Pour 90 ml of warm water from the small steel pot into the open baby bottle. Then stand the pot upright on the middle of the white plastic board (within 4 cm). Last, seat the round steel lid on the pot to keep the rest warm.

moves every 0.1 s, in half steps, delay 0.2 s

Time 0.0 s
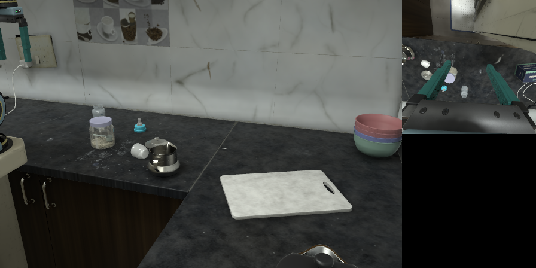C522 R364556529500600500405500531080e359468443

hold
R508502499500506500500
R522508495503516501500
R539518495503530503500
R553524494505542502500
R567530490505550502500
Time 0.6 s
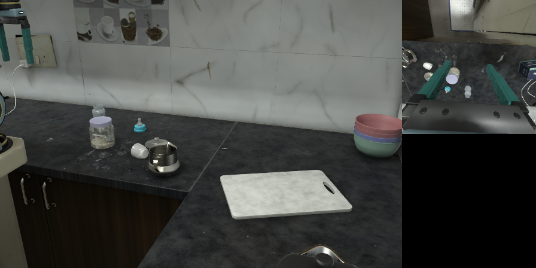C522 R367558529500600501408499539080e359468443

R577534488507558501500
R582536491508562503500
R584536490508564503500
R584538488508564503500
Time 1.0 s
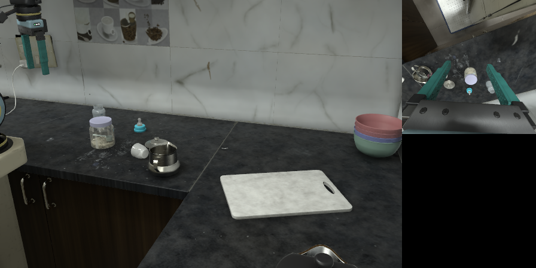C522 R382565527498600506431495572080e358468443

R584538488508564503500
R581540487509564507500
R580540485510562509470
R579540481513560510500
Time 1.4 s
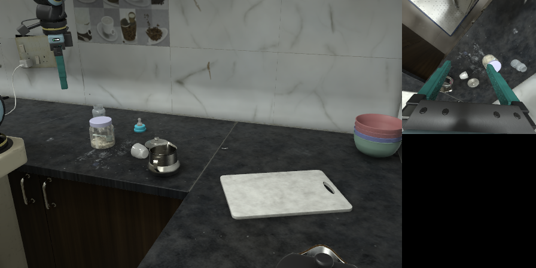C522 R400573525499599512473488595080e361467449

R576542480514560514500
R572544480517560515500
R571544478517560517500
R568542475521558520500
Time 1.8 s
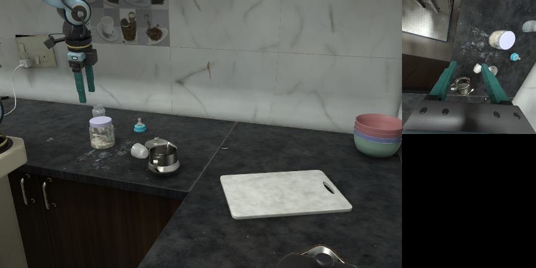C522 R417583522496597523520478596051e368466456

R566542476523556521500
R563544475523554521500
R562544473526554522500
R560544472529552523500
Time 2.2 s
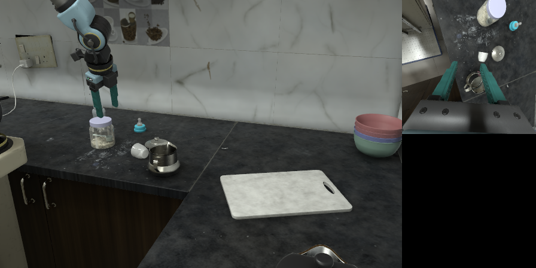C522 R432592517495592540562472573050e380467462

R559542470531550524500
R559542470531550524500
R558542468531552524500
R556542469531550524500
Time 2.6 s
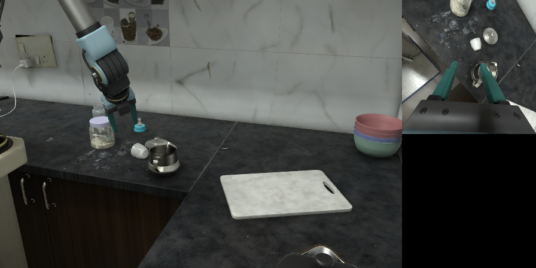C522 R443601512497582557587474542050e400472467

R556540469531548522500
R552536473528544521500
R542530477523538519500
R531522481516528513500
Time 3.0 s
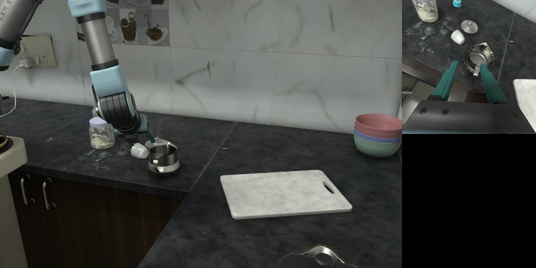C522 R458611505509565575599489497050e423483466

R521514487512518508500
R512506493506510504500
R504502499503504501500
hold
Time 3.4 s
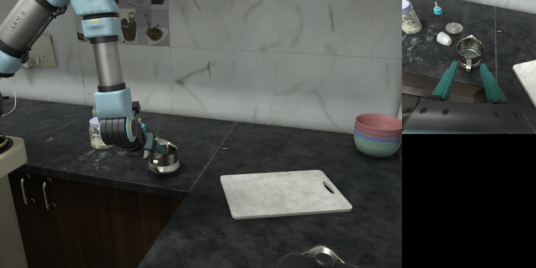C522 R464616501518558580598500478050e435491462

hold
R499498498
hold
R500502500500500500484
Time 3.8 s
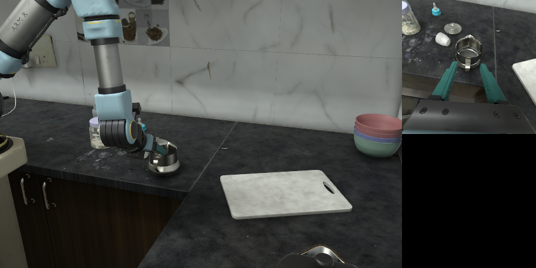C522 R465616502519557580597500477050e436492461

R500520504
R499538509502500499500
R501554513504498499500
R502560516504498499492
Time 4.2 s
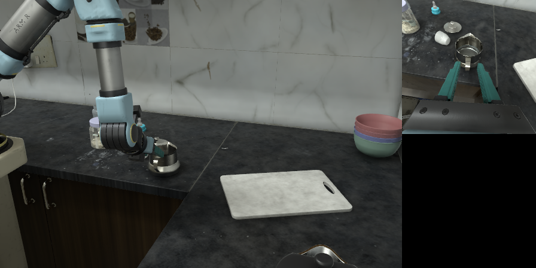C522 R465618502519557580597500477037e438494461

R504552520504500499500
R503538523502500499497
R503522525
R505512524
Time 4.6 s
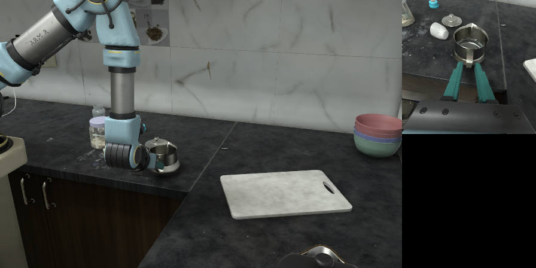C522 R465631506518554582598500478023e449506463

R503504518
R503500512
R501498508
hold
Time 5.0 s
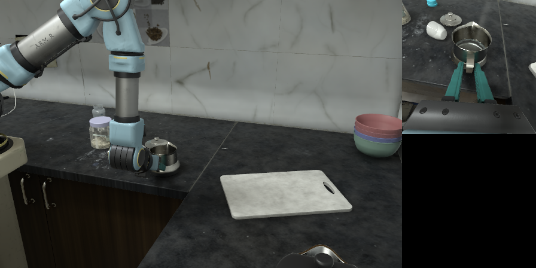C522 R466633511518555582598500478023e451509466

R500498500
R500498500500500500477
hold
hold
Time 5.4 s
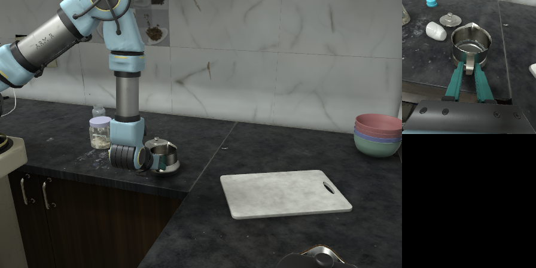C522 R467633511518555582598500478023e451509466

hold
hold
hold
hold
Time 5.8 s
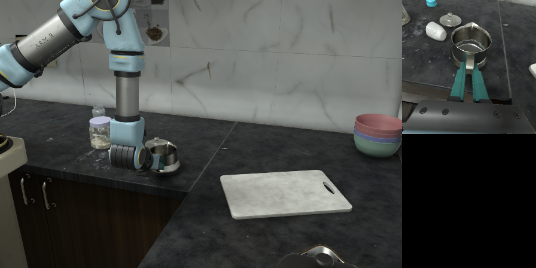C522 R467633511518555582598500478012e451509466

R498490501
R500482500
R500472500
R497468499
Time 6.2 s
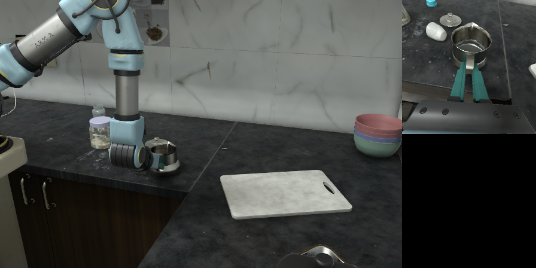C522 R467632512518555581598500478012e450508466

R497468499
R499472498504500499500
R500480500
R500488500
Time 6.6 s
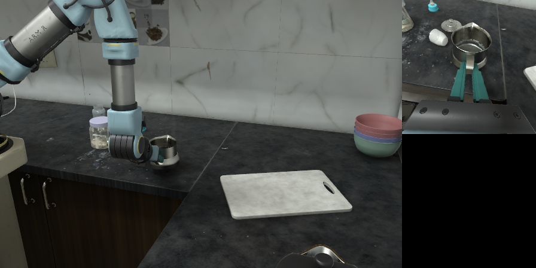C522 R466627511518555581598500478012e446503466

R500492500
hold
hold
hold
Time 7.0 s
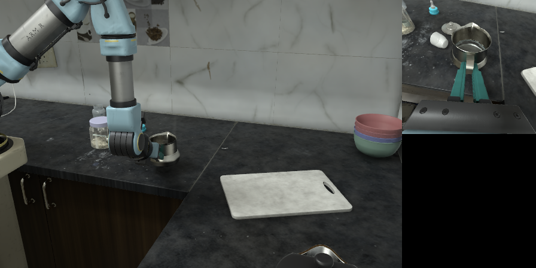C522 R467625511518555582598500478012e444501466

hold
hold
R497496499
hold
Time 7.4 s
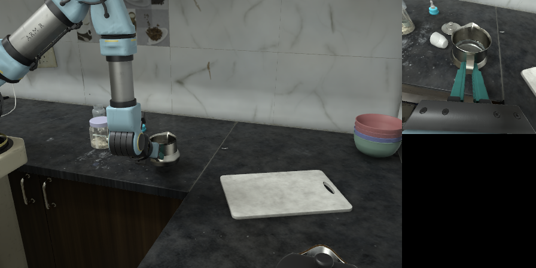C522 R467625511518555582598500478012e444501466

hold
R498494501
R498484505502498499500
R496474512502494499500
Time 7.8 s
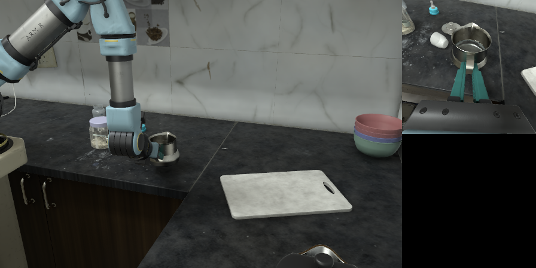C522 R466625511518555582598500478012e444501465

R493460520502490499500
R489448526502488499500
R487438538502484499500
R483434550502478499500
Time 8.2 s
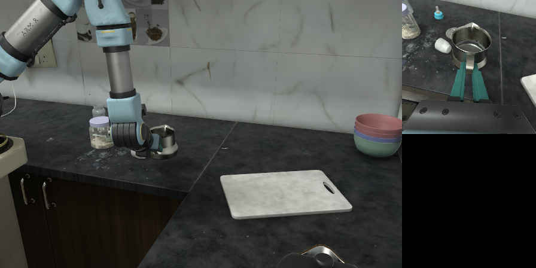C522 R465618515514555583599500484012e440497466

R479442565500472500500
R474456575499466498500
R472472585499464498500e481494544
R472484585499466496500e492504549
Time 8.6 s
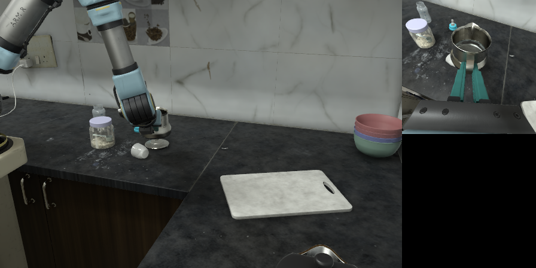C522 R462607524501556583600500499012e430488469

R472492585497466497500e500512543
R473494582497464499500
R473496582499464498500
R473496582499466496500
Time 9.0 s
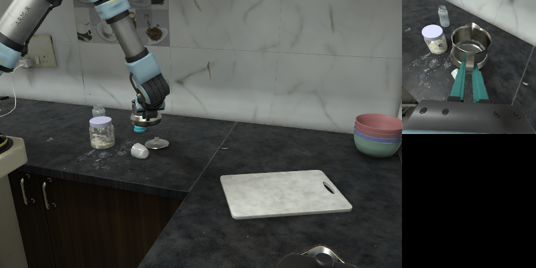C522 R454604545477559578596498530012e427488479

R471494583497466497500
R471494583497466499500
R472494580497466499500
R473496578497466497500
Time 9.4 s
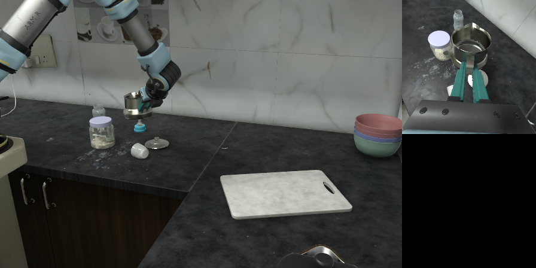C522 R449604561460561568586498552012e427492490

R473496578496466495500
R472498574496470495500
R475500566495474493500
R477502557497476493500
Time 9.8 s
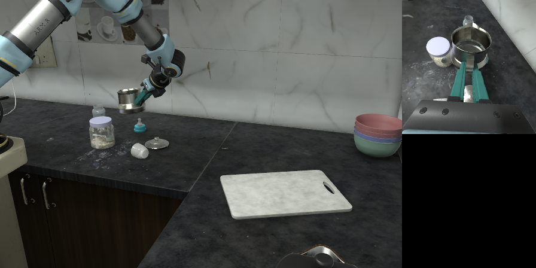C522 R442603580444566551567499575012e428500502

R478502552496478491500
R477504550494480490500
R476506548493482488500
R477508544492484486500
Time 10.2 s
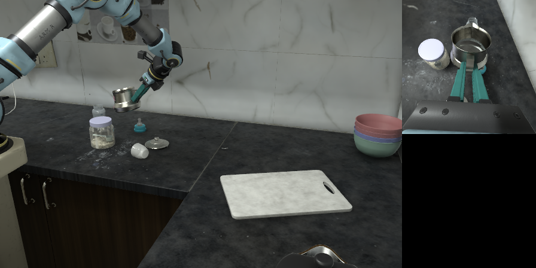C522 R436605593441572537552498586012e425506513

R476506542494484485500
R478508541494484485500
R480508536495486487500
R483506528494490490500
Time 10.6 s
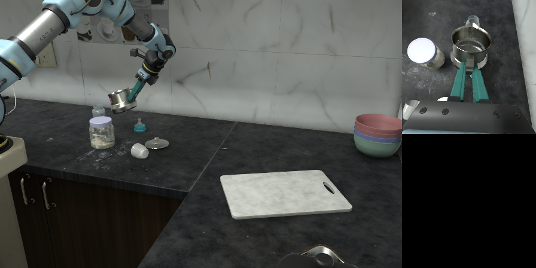C522 R431607603446581525540498592012e419511523

R490502519497492493500
R492500512499494496500
R497498503
R498496501
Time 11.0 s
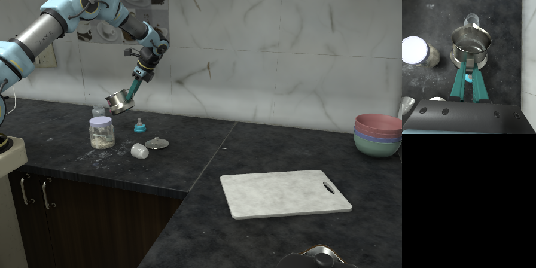C522 R428609608451585518533499594012e415515529

R500494500501500502500
hold
R499496498
hold
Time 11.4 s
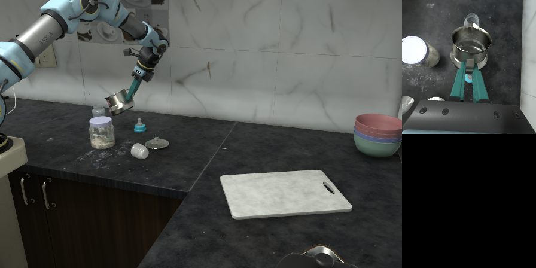C522 R428609609451586517532499595012e414516530

hold
hold
hold
hold
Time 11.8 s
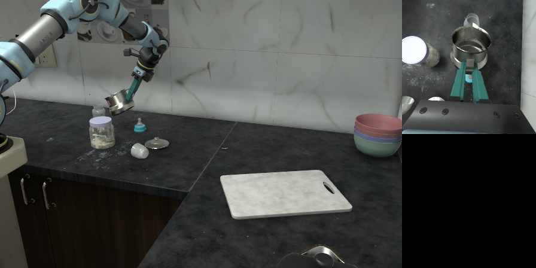C522 R428609609451586517532499595012e414516530

hold
hold
hold
hold
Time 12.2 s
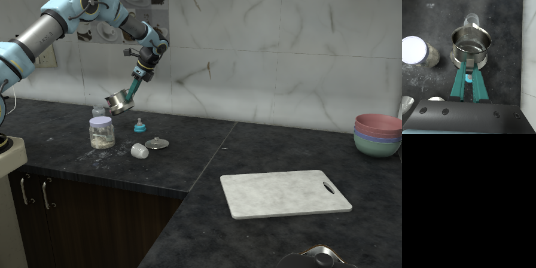C522 R428609609451586517532499595012e414516530

R496494501499498498500
R491494504498498494500
R485494506497500493500
R483494505496500491500
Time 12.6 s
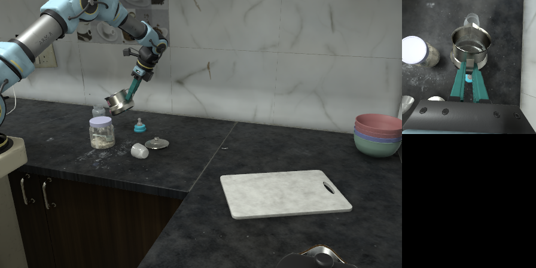C522 R427609609453587516531500595012e414516530

R481494506496500489500
R481494507496500489500
R483492505495500487500
R486492503497500486500
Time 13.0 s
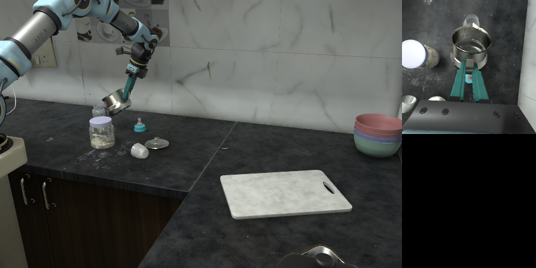C522 R424609611460591513531500595012e408514532

R490488502497500486500
R496484501495500487500
R496482501496500489500
R496484500496500491500
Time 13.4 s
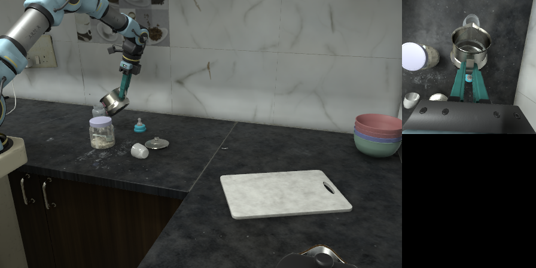C522 R421608612471595510531500595012e401511533

R496486500499500492500
R497488499500500494500
R497492499499500496500
hold
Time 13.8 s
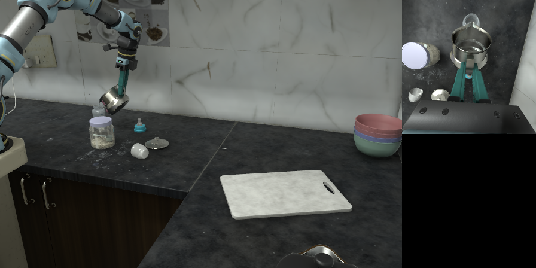C522 R420605612478597508531500595012e396509534

hold
hold
hold
hold
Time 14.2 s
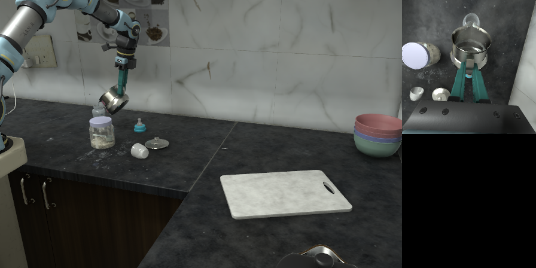C522 R420605612479598507531500595012e395509534

R499494498500500500500
hold
R499494498499500498500
hold
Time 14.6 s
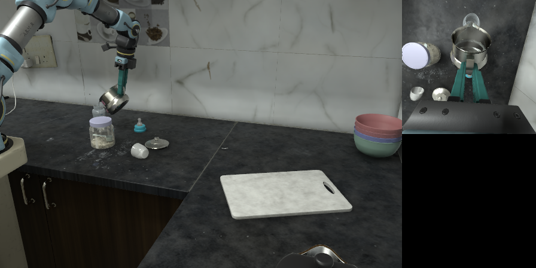C522 R420605612480598507531500595012e395509534

hold
R499494498500500500500
R497494499
hold
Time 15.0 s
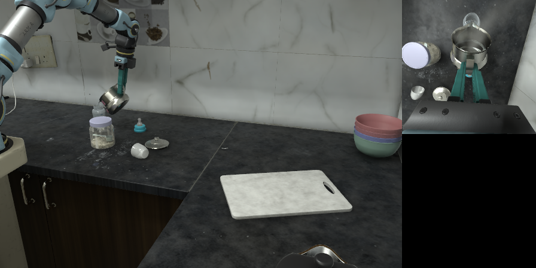C522 R420605612481598506531500595012e394509534

R500494500499500498500
hold
hold
R499496498502500499500
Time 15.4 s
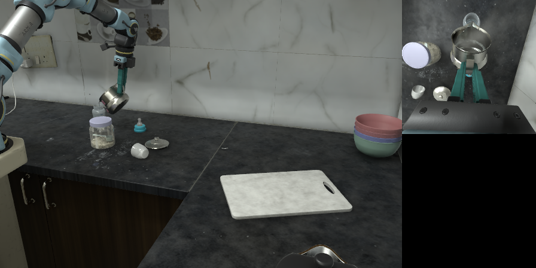C522 R420604612482598506531500595012e394508534

hold
R497494499499500498500
R499494498
hold
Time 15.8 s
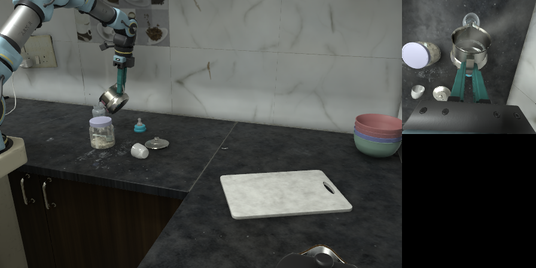C522 R420604612483598506531500595012e393508534

R499494498500500500500
hold
R499494498499500498500
R499494498
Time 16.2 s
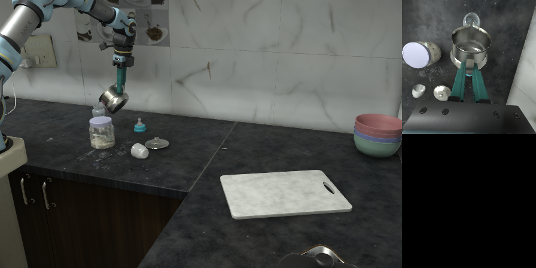C522 R419604612484599505531500595012e392508534

hold
R500494500500500500500
R500494500499500498500
hold
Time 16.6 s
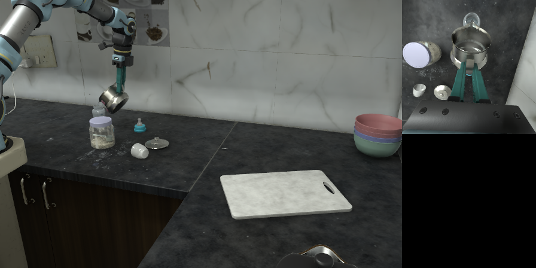C522 R419603612485599505531500595012e392508534

R497496499
R499494498500500500500
R499494498499500498500
R499494498
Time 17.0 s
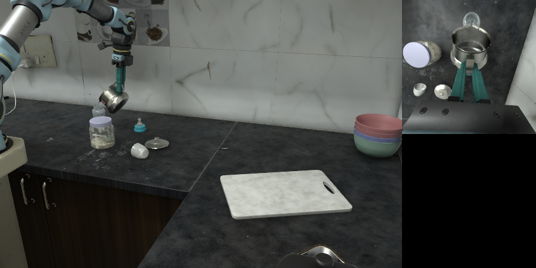C522 R419603612486599504531500595012e391508534

hold
R499494498501500497500e505496496
Re505496496
R497494499
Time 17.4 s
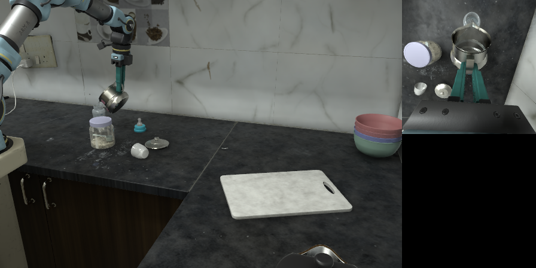C522 R419603612488599504531500595012e390508534

R497496499500500500500
R499496498499500498500
R499496498
hold
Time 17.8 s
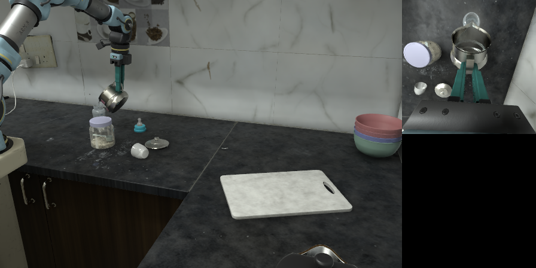C522 R419602612489599504531500595012e390507534

R500494500499500498500
R500494500
R497494499
R497496499500500500500
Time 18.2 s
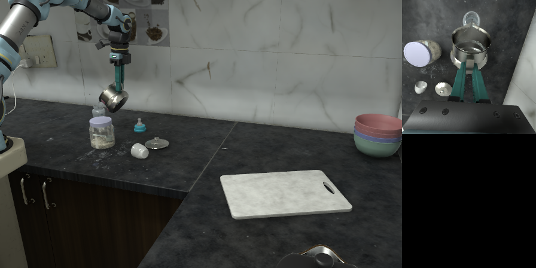C522 R419602613491600503531500595012e390507534

R497494499499500498500
Re506496498
R499494498499500498500
Re509498496
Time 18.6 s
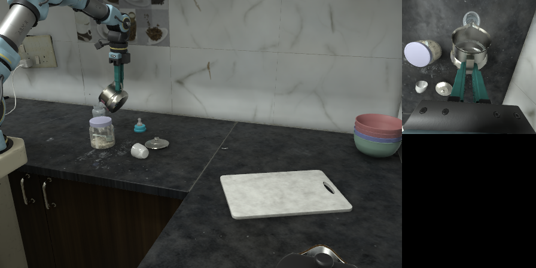C522 R418602613492600502531500595012e389507534

hold
R504498499501500504500
R504502499503500507500
R505506496504500511500
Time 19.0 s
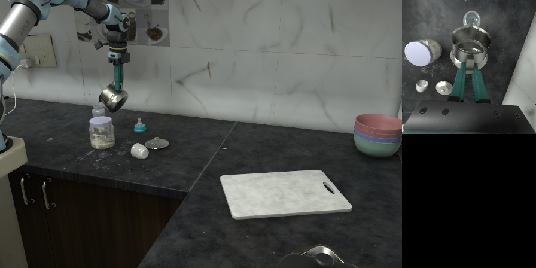C522 R418601613492600502531500595012e390507534

R505508496505500513500
R507510495505500513500
R507510495505500513500
R506508498505500513500
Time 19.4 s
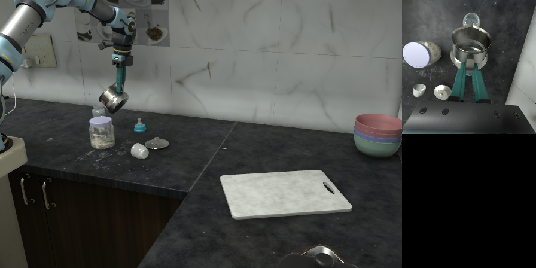C522 R419603612485599505531500595012e395507533

R504506499504500511500
R501504497504500509500
hold
hold
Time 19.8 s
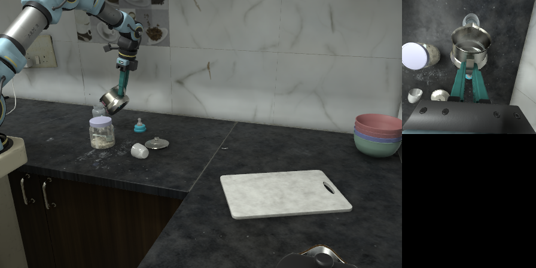C522 R420606612476597508531500595012e400509532

hold
hold
hold
hold
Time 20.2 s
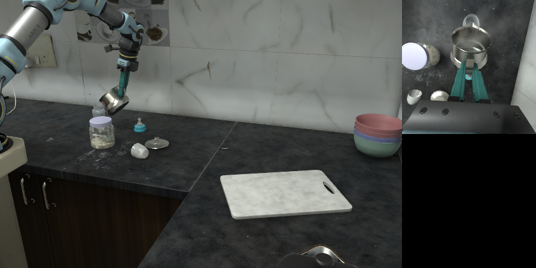C522 R421606612475596509531500595012e401509532

hold
hold
hold
hold
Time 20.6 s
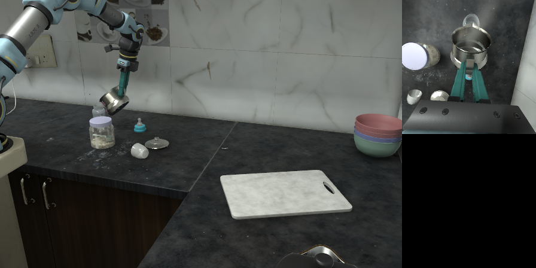C522 R421606612475596509531500595012e401509532

R505500496503500507500
R510504494503500514500
R517506493506500521500
R517504493509498527500
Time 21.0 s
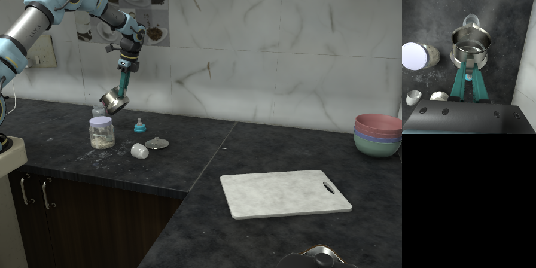C522 R421607612472595510531500595012e402510532

R526498490513500532500
R530492488513500533500
R533484485512502536500
R535480479512504534500
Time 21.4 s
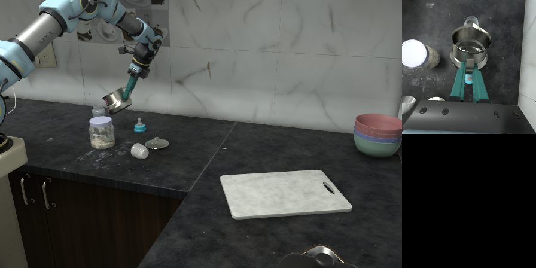C522 R426607610452587516531500595012e414515529

R549480465514512529500
R557482449514522524500
R564488435511530517500
R565494431506532510500
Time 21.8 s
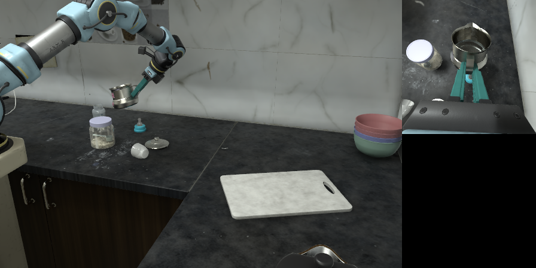C522 R436604605435571527537499593012e428520523

R564496429505534507500
R563498427504536505500
R563498427503536503500
R561500428503536501500
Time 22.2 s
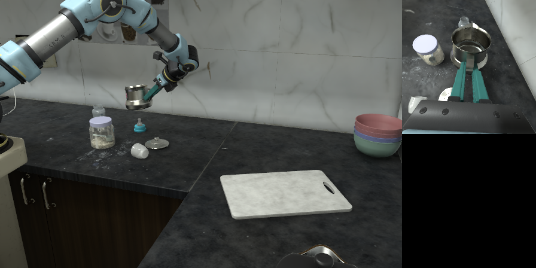C522 R450603590440565547560498580012e437513508

R561500426503536501500
R563500425504536500500
R563502427504536500500
R563500427503536501500
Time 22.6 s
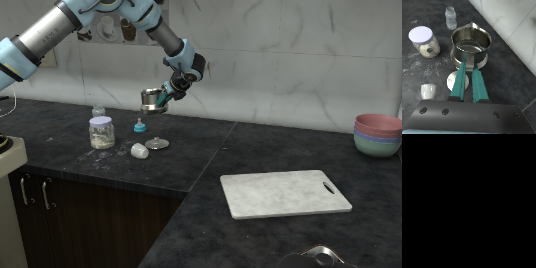C522 R462604577453563561577497563012e439506494

R563500425503536503500
R563500425505536502500
R563500425504536500500
R563500425504536500500
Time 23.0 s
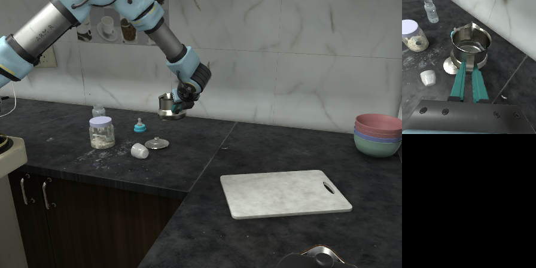C522 R479605559473561575593496536012e441502481

R563500425504536500500
R564500424503536501500
R564500423503536501500e502496467
R564500423504536500500
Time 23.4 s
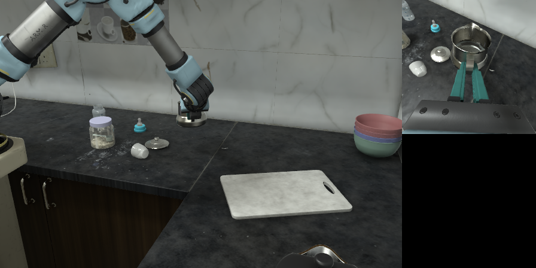C522 R492605545492559580599496512012e442500471

R562500423504536500500
R564500423504536500500
R564500423504536500500
R563500421504536500500
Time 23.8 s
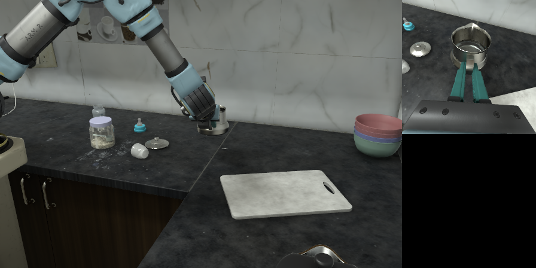C522 R508606527517558580598497481012e443499463

R564504418504536500500
R565506416504536500500
R563512416503534501500
R561516421503528501500
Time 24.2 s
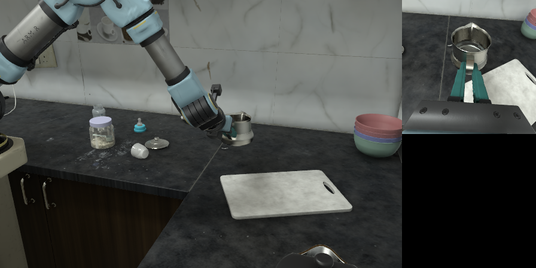C522 R521607512535556575591498458012e444500456

R557522427504522499500
R551530430504518499500
R546538436502510499500
R541544442
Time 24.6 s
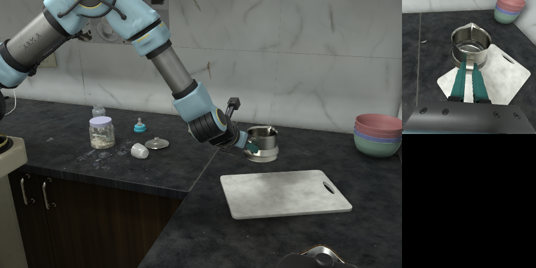C522 R537612493552555566579500438012e448505450

R534544452499502498500
R529540460e525546488
R521530472
R512524482502500499500
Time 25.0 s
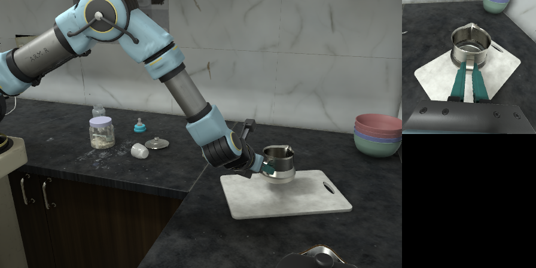C522 R546622481554555564576500436012e455516445

R504518490
R500520496
R500516500
R500514500
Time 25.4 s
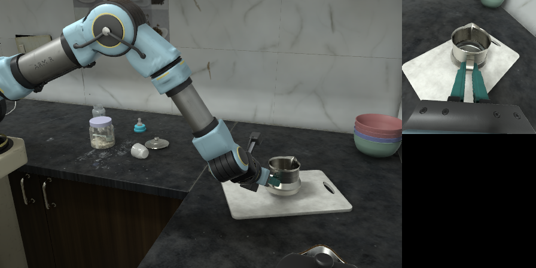C522 R548628478554555564576501436012e458522443

R500506500
R497502499
hold
hold
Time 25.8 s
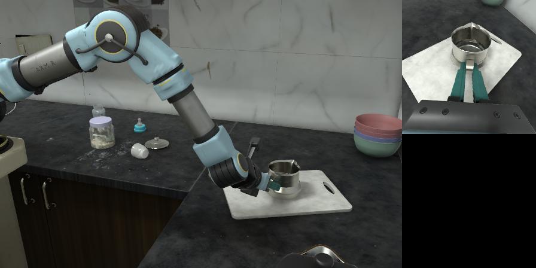C522 R549631478554554564576501436012e460525443

R497500499498500501524
hold
R498500501
hold
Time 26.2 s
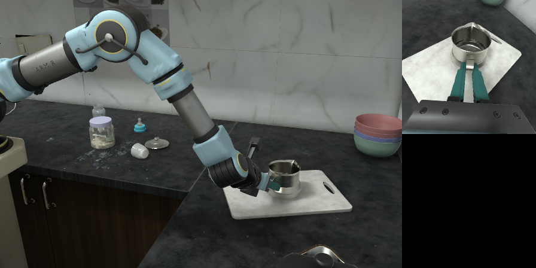C522 R548631478554555564576500435017e460525443

hold
hold
R493492494
R483480483
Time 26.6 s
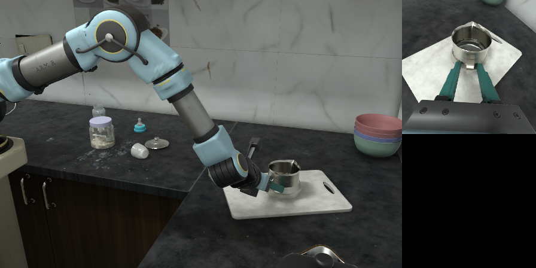C522 R548631478554555564576500435036e460525443

R473460481
R468438491
R463426510500500500514
R453428532498498501500
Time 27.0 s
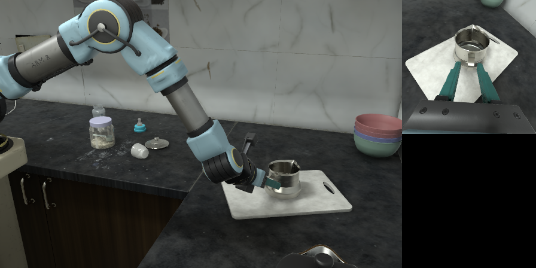C522 R545627475554555564576500435036e457521441

R439444553494494502500
R430466567493492505500
R427486575493490505500
R427498577493490505500
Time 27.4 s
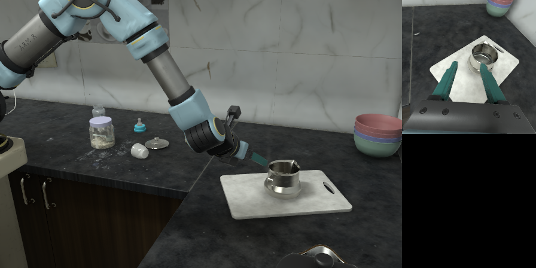C522 R533612483552557564578499437050e448505445

R428504579491488506500
R428506579491488506500
R427506577491490506500
R427504577491490506500
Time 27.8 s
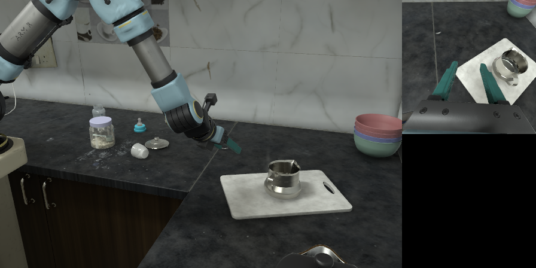C522 R519612498546562564582498443050e441497453

R426504579491490506500
R426506579491490506500
R427506577491490506500
R427504577491490506500
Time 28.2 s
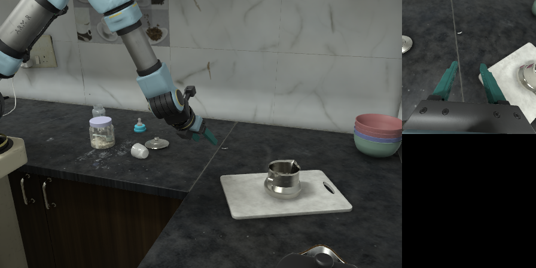C522 R503613514539567563586498449050e436492462

R427504577491490506500
R427506577491490506500
R428506579493490505500
R428504579493490503500
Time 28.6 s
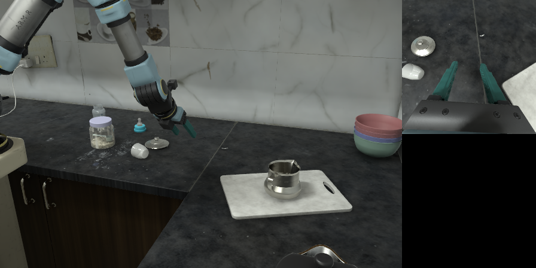C522 R485615533530574561590498457050e430489472

R427504577491490504500
R427504577491490506500
R432504573493490505500
R439504563493490505500
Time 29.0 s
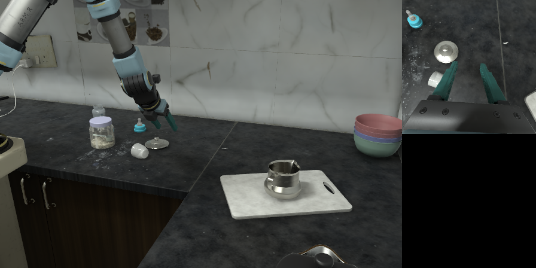C522 R468617550523578558593499464050e424487482

R453502549495494504500
R470502532496496501500
R481500518
R492498507
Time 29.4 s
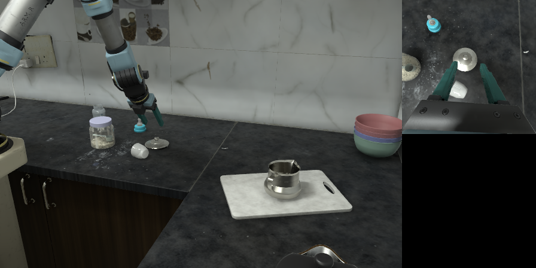C522 R457617561518581556595500469050e420487490

hold
hold
hold
hold
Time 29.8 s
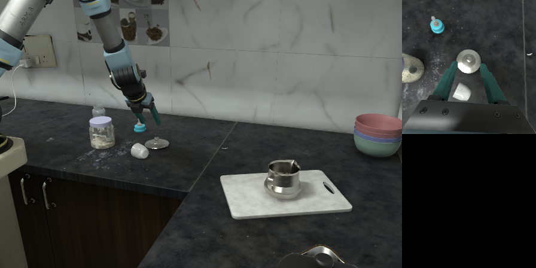C522 R455618564518582555595500470050e418487492

hold
R501500497
hold
hold
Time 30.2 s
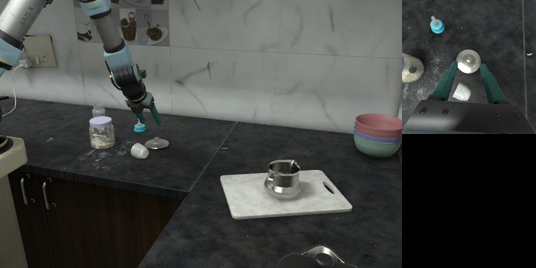C522 R455618564518582555595500470050e418487492

hold
R503514507500500500486
R505532517
R508546525
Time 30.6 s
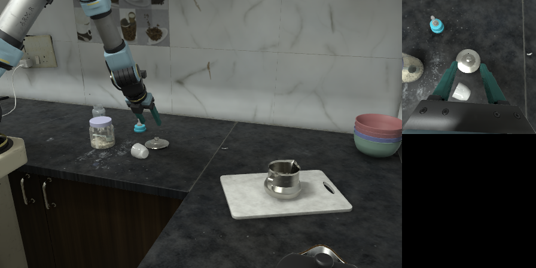C522 R455618564518582555595500470050e419487492

R509552527500500500493
R510546524
R507534517
R504526511
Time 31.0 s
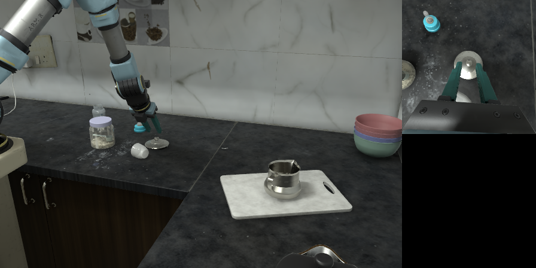C522 R457629569517582555595500470030e422494501

R502524510
R504518509
R502516506
R501508502
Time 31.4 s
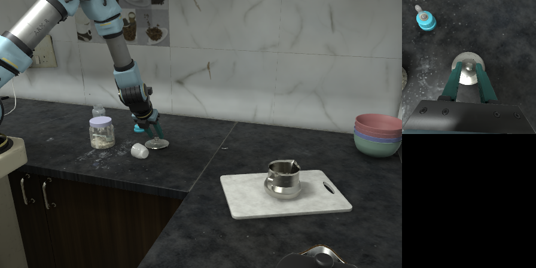C522 R458634572517582555595500470030e424500507

hold
R500498500
R500498500500500500470
hold
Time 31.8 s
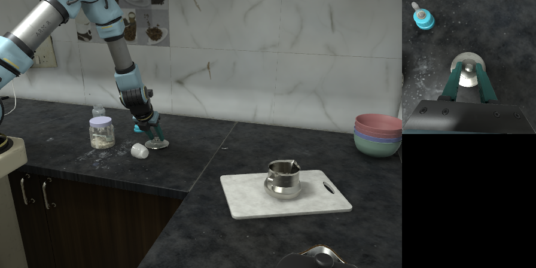C522 R458636573517582555595500470030e424502509

hold
hold
hold
hold
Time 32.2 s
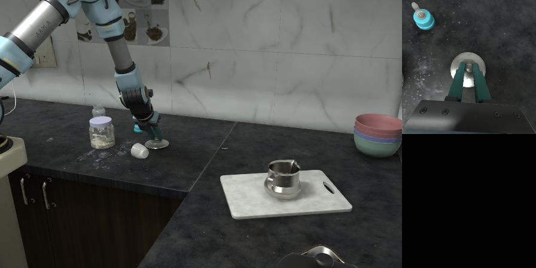C522 R458636573517582555595500470017e424502509

R502480495
R507456491
R511432485
R513418480
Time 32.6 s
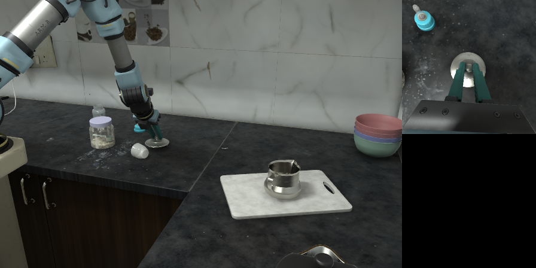C522 R459634572517582555595500470017e424501508

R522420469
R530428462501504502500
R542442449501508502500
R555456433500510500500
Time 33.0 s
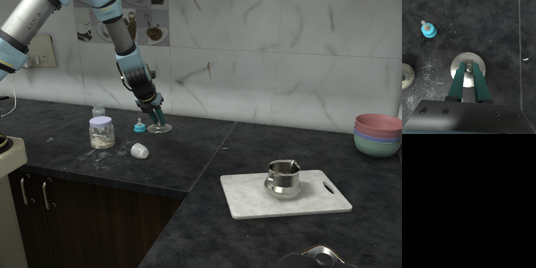C522 R463617567518582555595500469017e425492491

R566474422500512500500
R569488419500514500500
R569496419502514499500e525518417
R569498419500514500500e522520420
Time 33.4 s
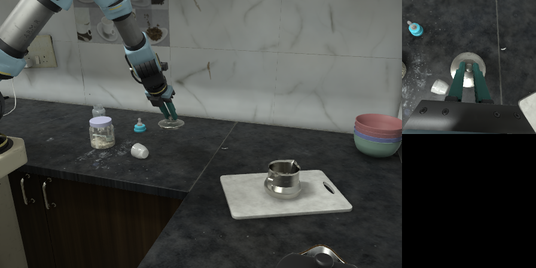C522 R476609552522582553592500461017e435491465

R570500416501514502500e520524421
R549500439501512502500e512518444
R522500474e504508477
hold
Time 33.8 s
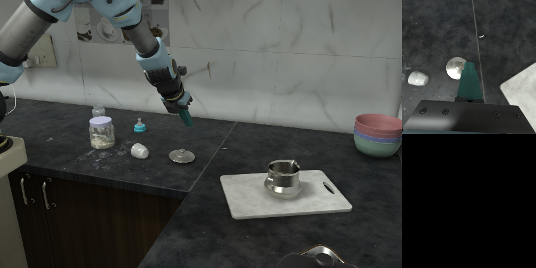C522 R491609535527582550588501452000e440496447

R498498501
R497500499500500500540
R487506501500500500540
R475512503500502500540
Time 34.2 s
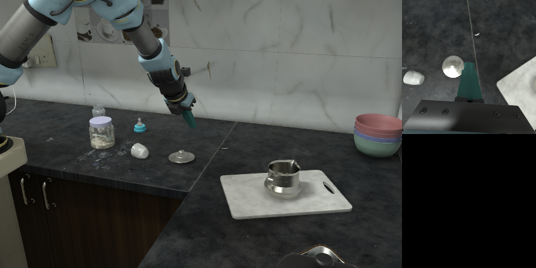C522 R492609534528582550587500451000e440497444

R462518507500504500540
R455522507500504500533e448454618
R455520507499504498500e447464614
R459518506499504498500e456478595
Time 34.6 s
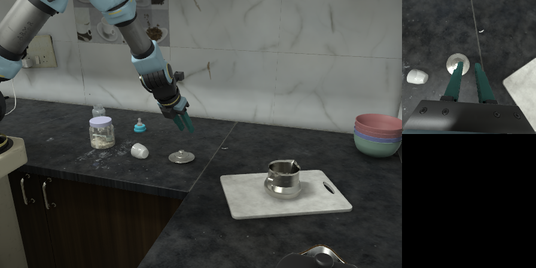C522 R488612534528582550586501449025e436492454

R467514505499504498500e469488567
R477510503e480496542
R485508500e491498521
hold
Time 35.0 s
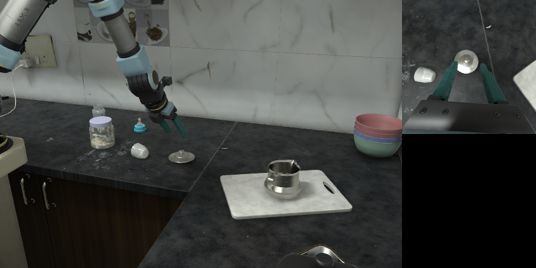C522 R479617536530582549585500447049e426486474

hold
hold
hold
R505516507500500500486
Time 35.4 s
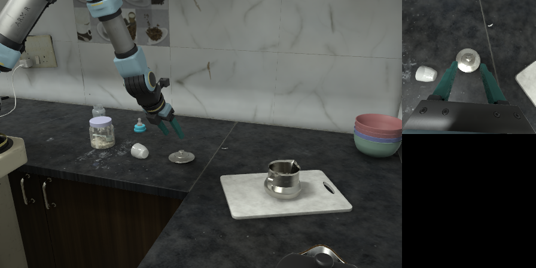C522 R477618536531582549585500447049e425486477

R510534515
R514548524
R517552526500500500494
R515548522
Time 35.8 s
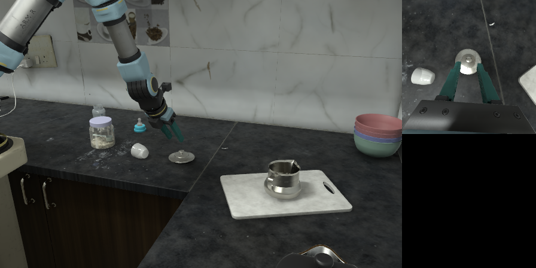C522 R479623538530582549585500447035e428489481

R510536515
R507526512
R504524511
R505520507
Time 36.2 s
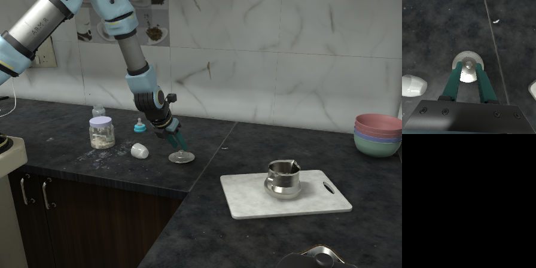C522 R481632542530582549585500447029e433497489

R504516505
R501508504
R500502500
R499500498
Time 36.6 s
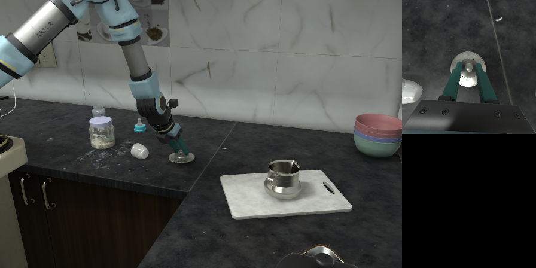C522 R482637545530582549585500447029e436501493

R499500498500500500470
hold
hold
hold
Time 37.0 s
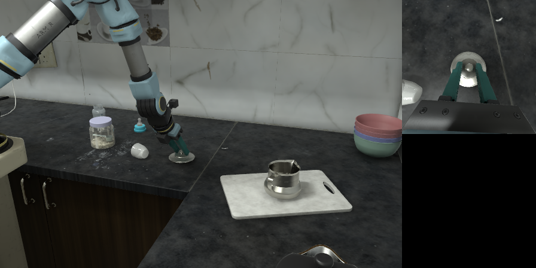C522 R482637545530582549585500447024e436502493

hold
hold
hold
hold
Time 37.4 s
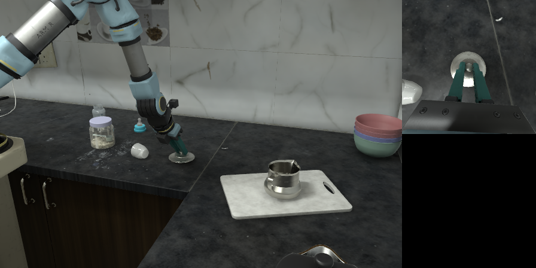C522 R482637545530582549585500447017e436502493

R503480497
R507458491
R511432485
R514420481
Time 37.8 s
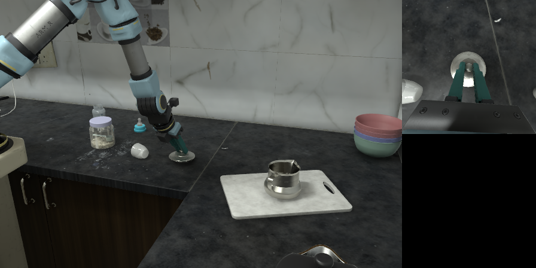C522 R483634544530582549585500447017e435501492

R519422473500502500500e492462404
R527432465e501476396
R537444457501504502500e513492383
R547458445500508500500e526512371
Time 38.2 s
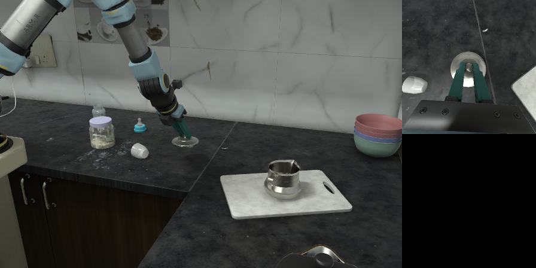C522 R487619539531582548584500446017e432492477

R559470431502510499500e529526370
R564482423502510499500e526534384
R565490420500510500500e522538399
R567496419500510500500e517540413
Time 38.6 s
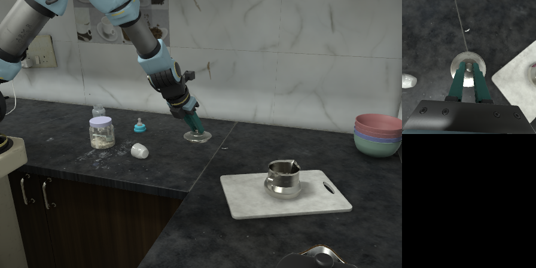C522 R497611529534582546581500442017e437493450

R567500419500512500500e514542423
R569500419502512499500e512542428
R569498419502512499500
R567498419500512500500
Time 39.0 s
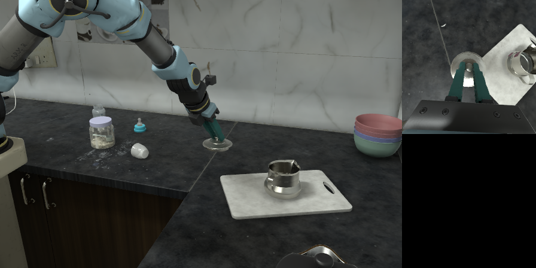C522 R514610509538582543576500435017e441502430

R567500419499512498500
R567500419499512498500
R564498423500510500500
R557498432500510500500
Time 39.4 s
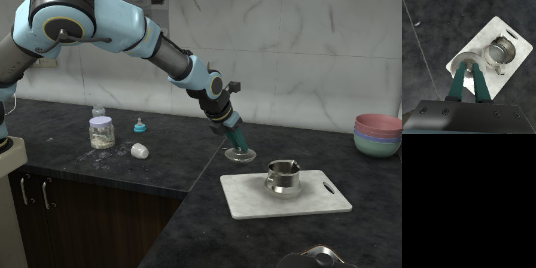C522 R527610494541582540570500429017e443511416

R547498445500508500500
R532498461499506498500
R520498475499504498500
R508498488
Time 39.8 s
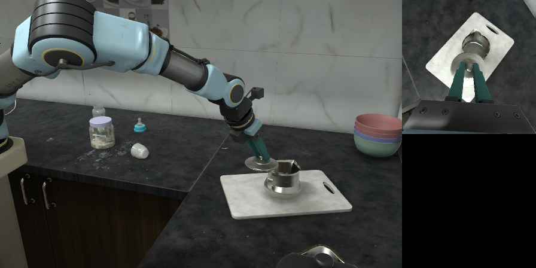C522 R541610478543582537565500424017e445520408

hold
hold
hold
hold
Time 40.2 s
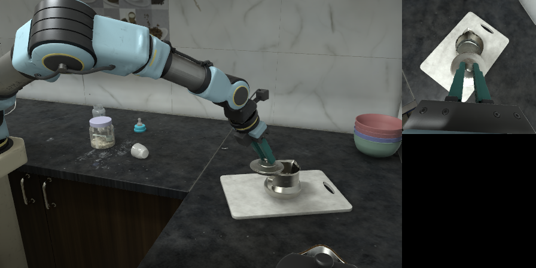C522 R543610476544582536564500423017e445522407

hold
R497496503
hold
hold
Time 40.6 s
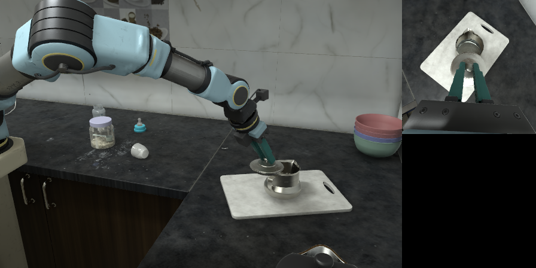C522 R543610476544582536564500423017e445522407

hold
R511502511497500503500
R525504520494500507500
R536506531493500509500
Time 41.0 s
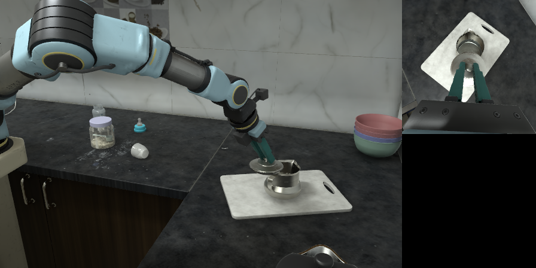C522 R543609476544582536564500423017e445522408

R541504533491502510500
R539506534491502510500
R535506527492500507500
R525508518495500504500
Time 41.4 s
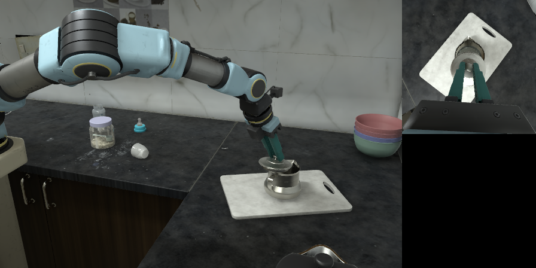C522 R551611483538587531564500423017e453527416

R516510513497500503500
R510510509
R510510509498500501500
R510504509
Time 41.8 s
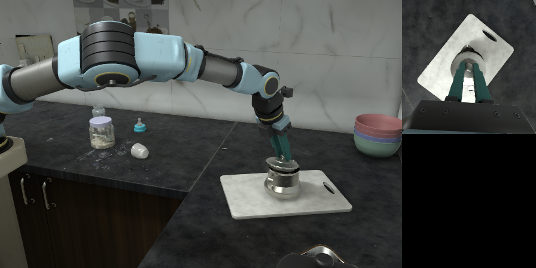C522 R556614487534590528564500423017e459533425

R510502509
R504500505503500497500
R499502503506500493500
R497502499507500491500
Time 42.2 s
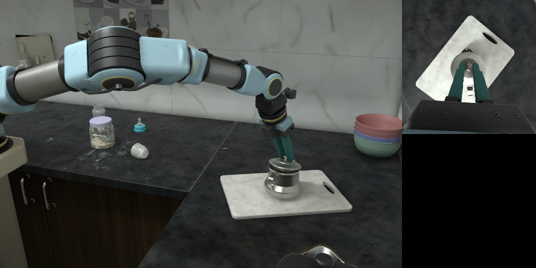C522 R558615489534590528564500423017e461535428

R497504499509500490500
R497504497509500490500
R497504499507500491500
R497506499506500493500
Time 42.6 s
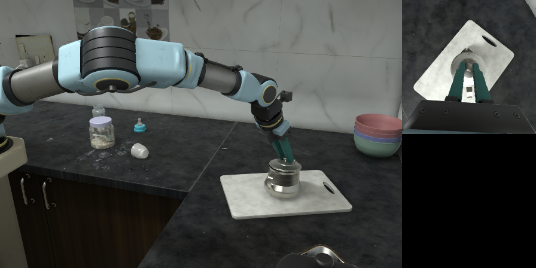C522 R558616489540585533564500423017e459535424

R497508499503500497500
R497508499501500497500
hold
hold
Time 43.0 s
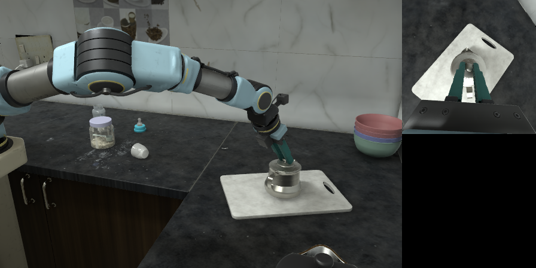C522 R558616489545582537564500423017e458535420

hold
R497508499499500503523
hold
hold
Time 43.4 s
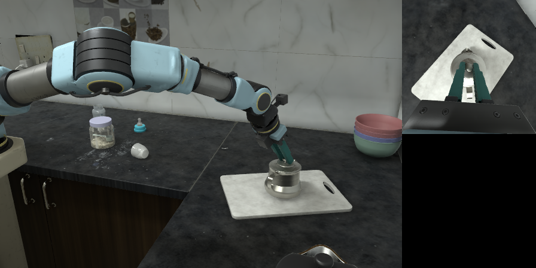C522 R558616489545581537564500423017e457535419

hold
hold
hold
R496498501498500501511
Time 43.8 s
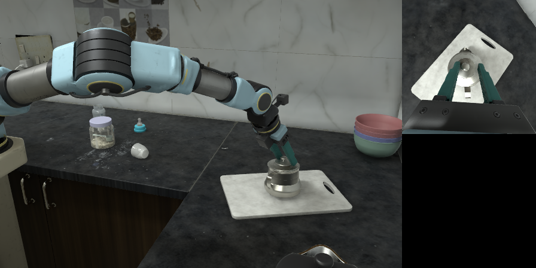C522 R558616488545581537563500423039e457535419

R497482503
R492458497498500501517
R482436488e477456490
R469426476e463444478
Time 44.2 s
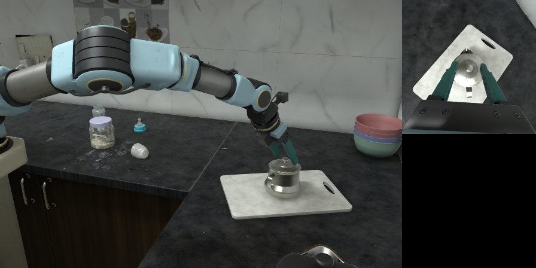C522 R558615488545582537563500423050e457534420

R456426466e454442467
R453432463
R459442467
R469456476
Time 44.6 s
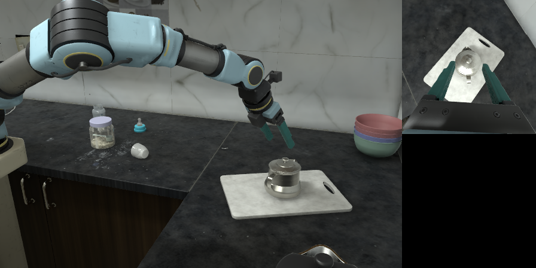C522 R552600484545582536563500423060e450523415

R478470483
R485484491
hold
R498498501
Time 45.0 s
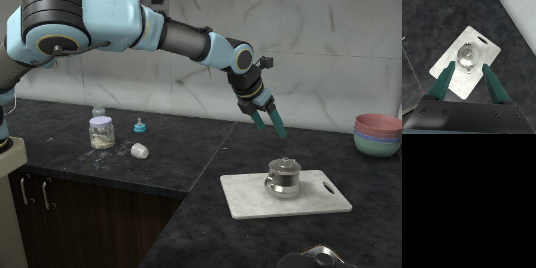C522 R545591478545582536563499423060e442515409

hold
hold
hold
hold
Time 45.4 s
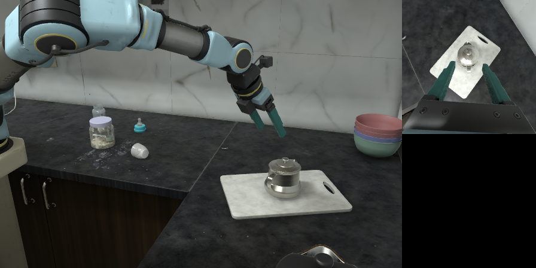C522 R544590477545582536563500423060e441515409

hold
hold
hold
hold
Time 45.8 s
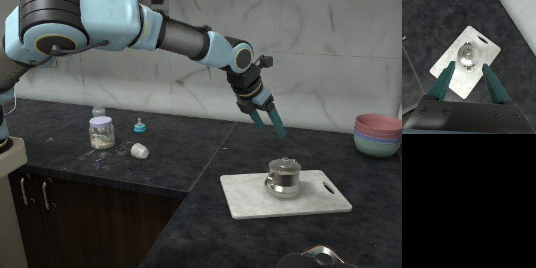C522 R544590477544582536563500423060e441515409

hold
hold
hold
hold
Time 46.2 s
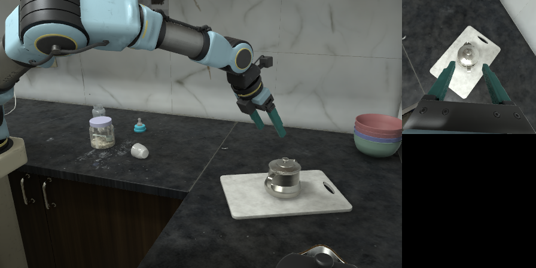C522 R544590477544582536563500423060e441515409

hold
hold
hold
hold
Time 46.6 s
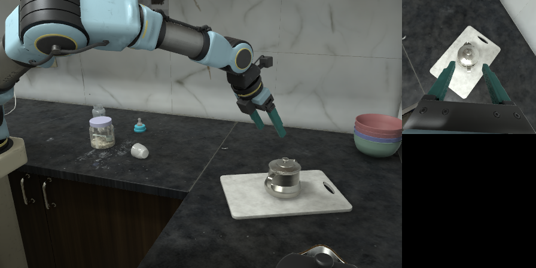C522 R544590477544582536563500423060e441515409

done
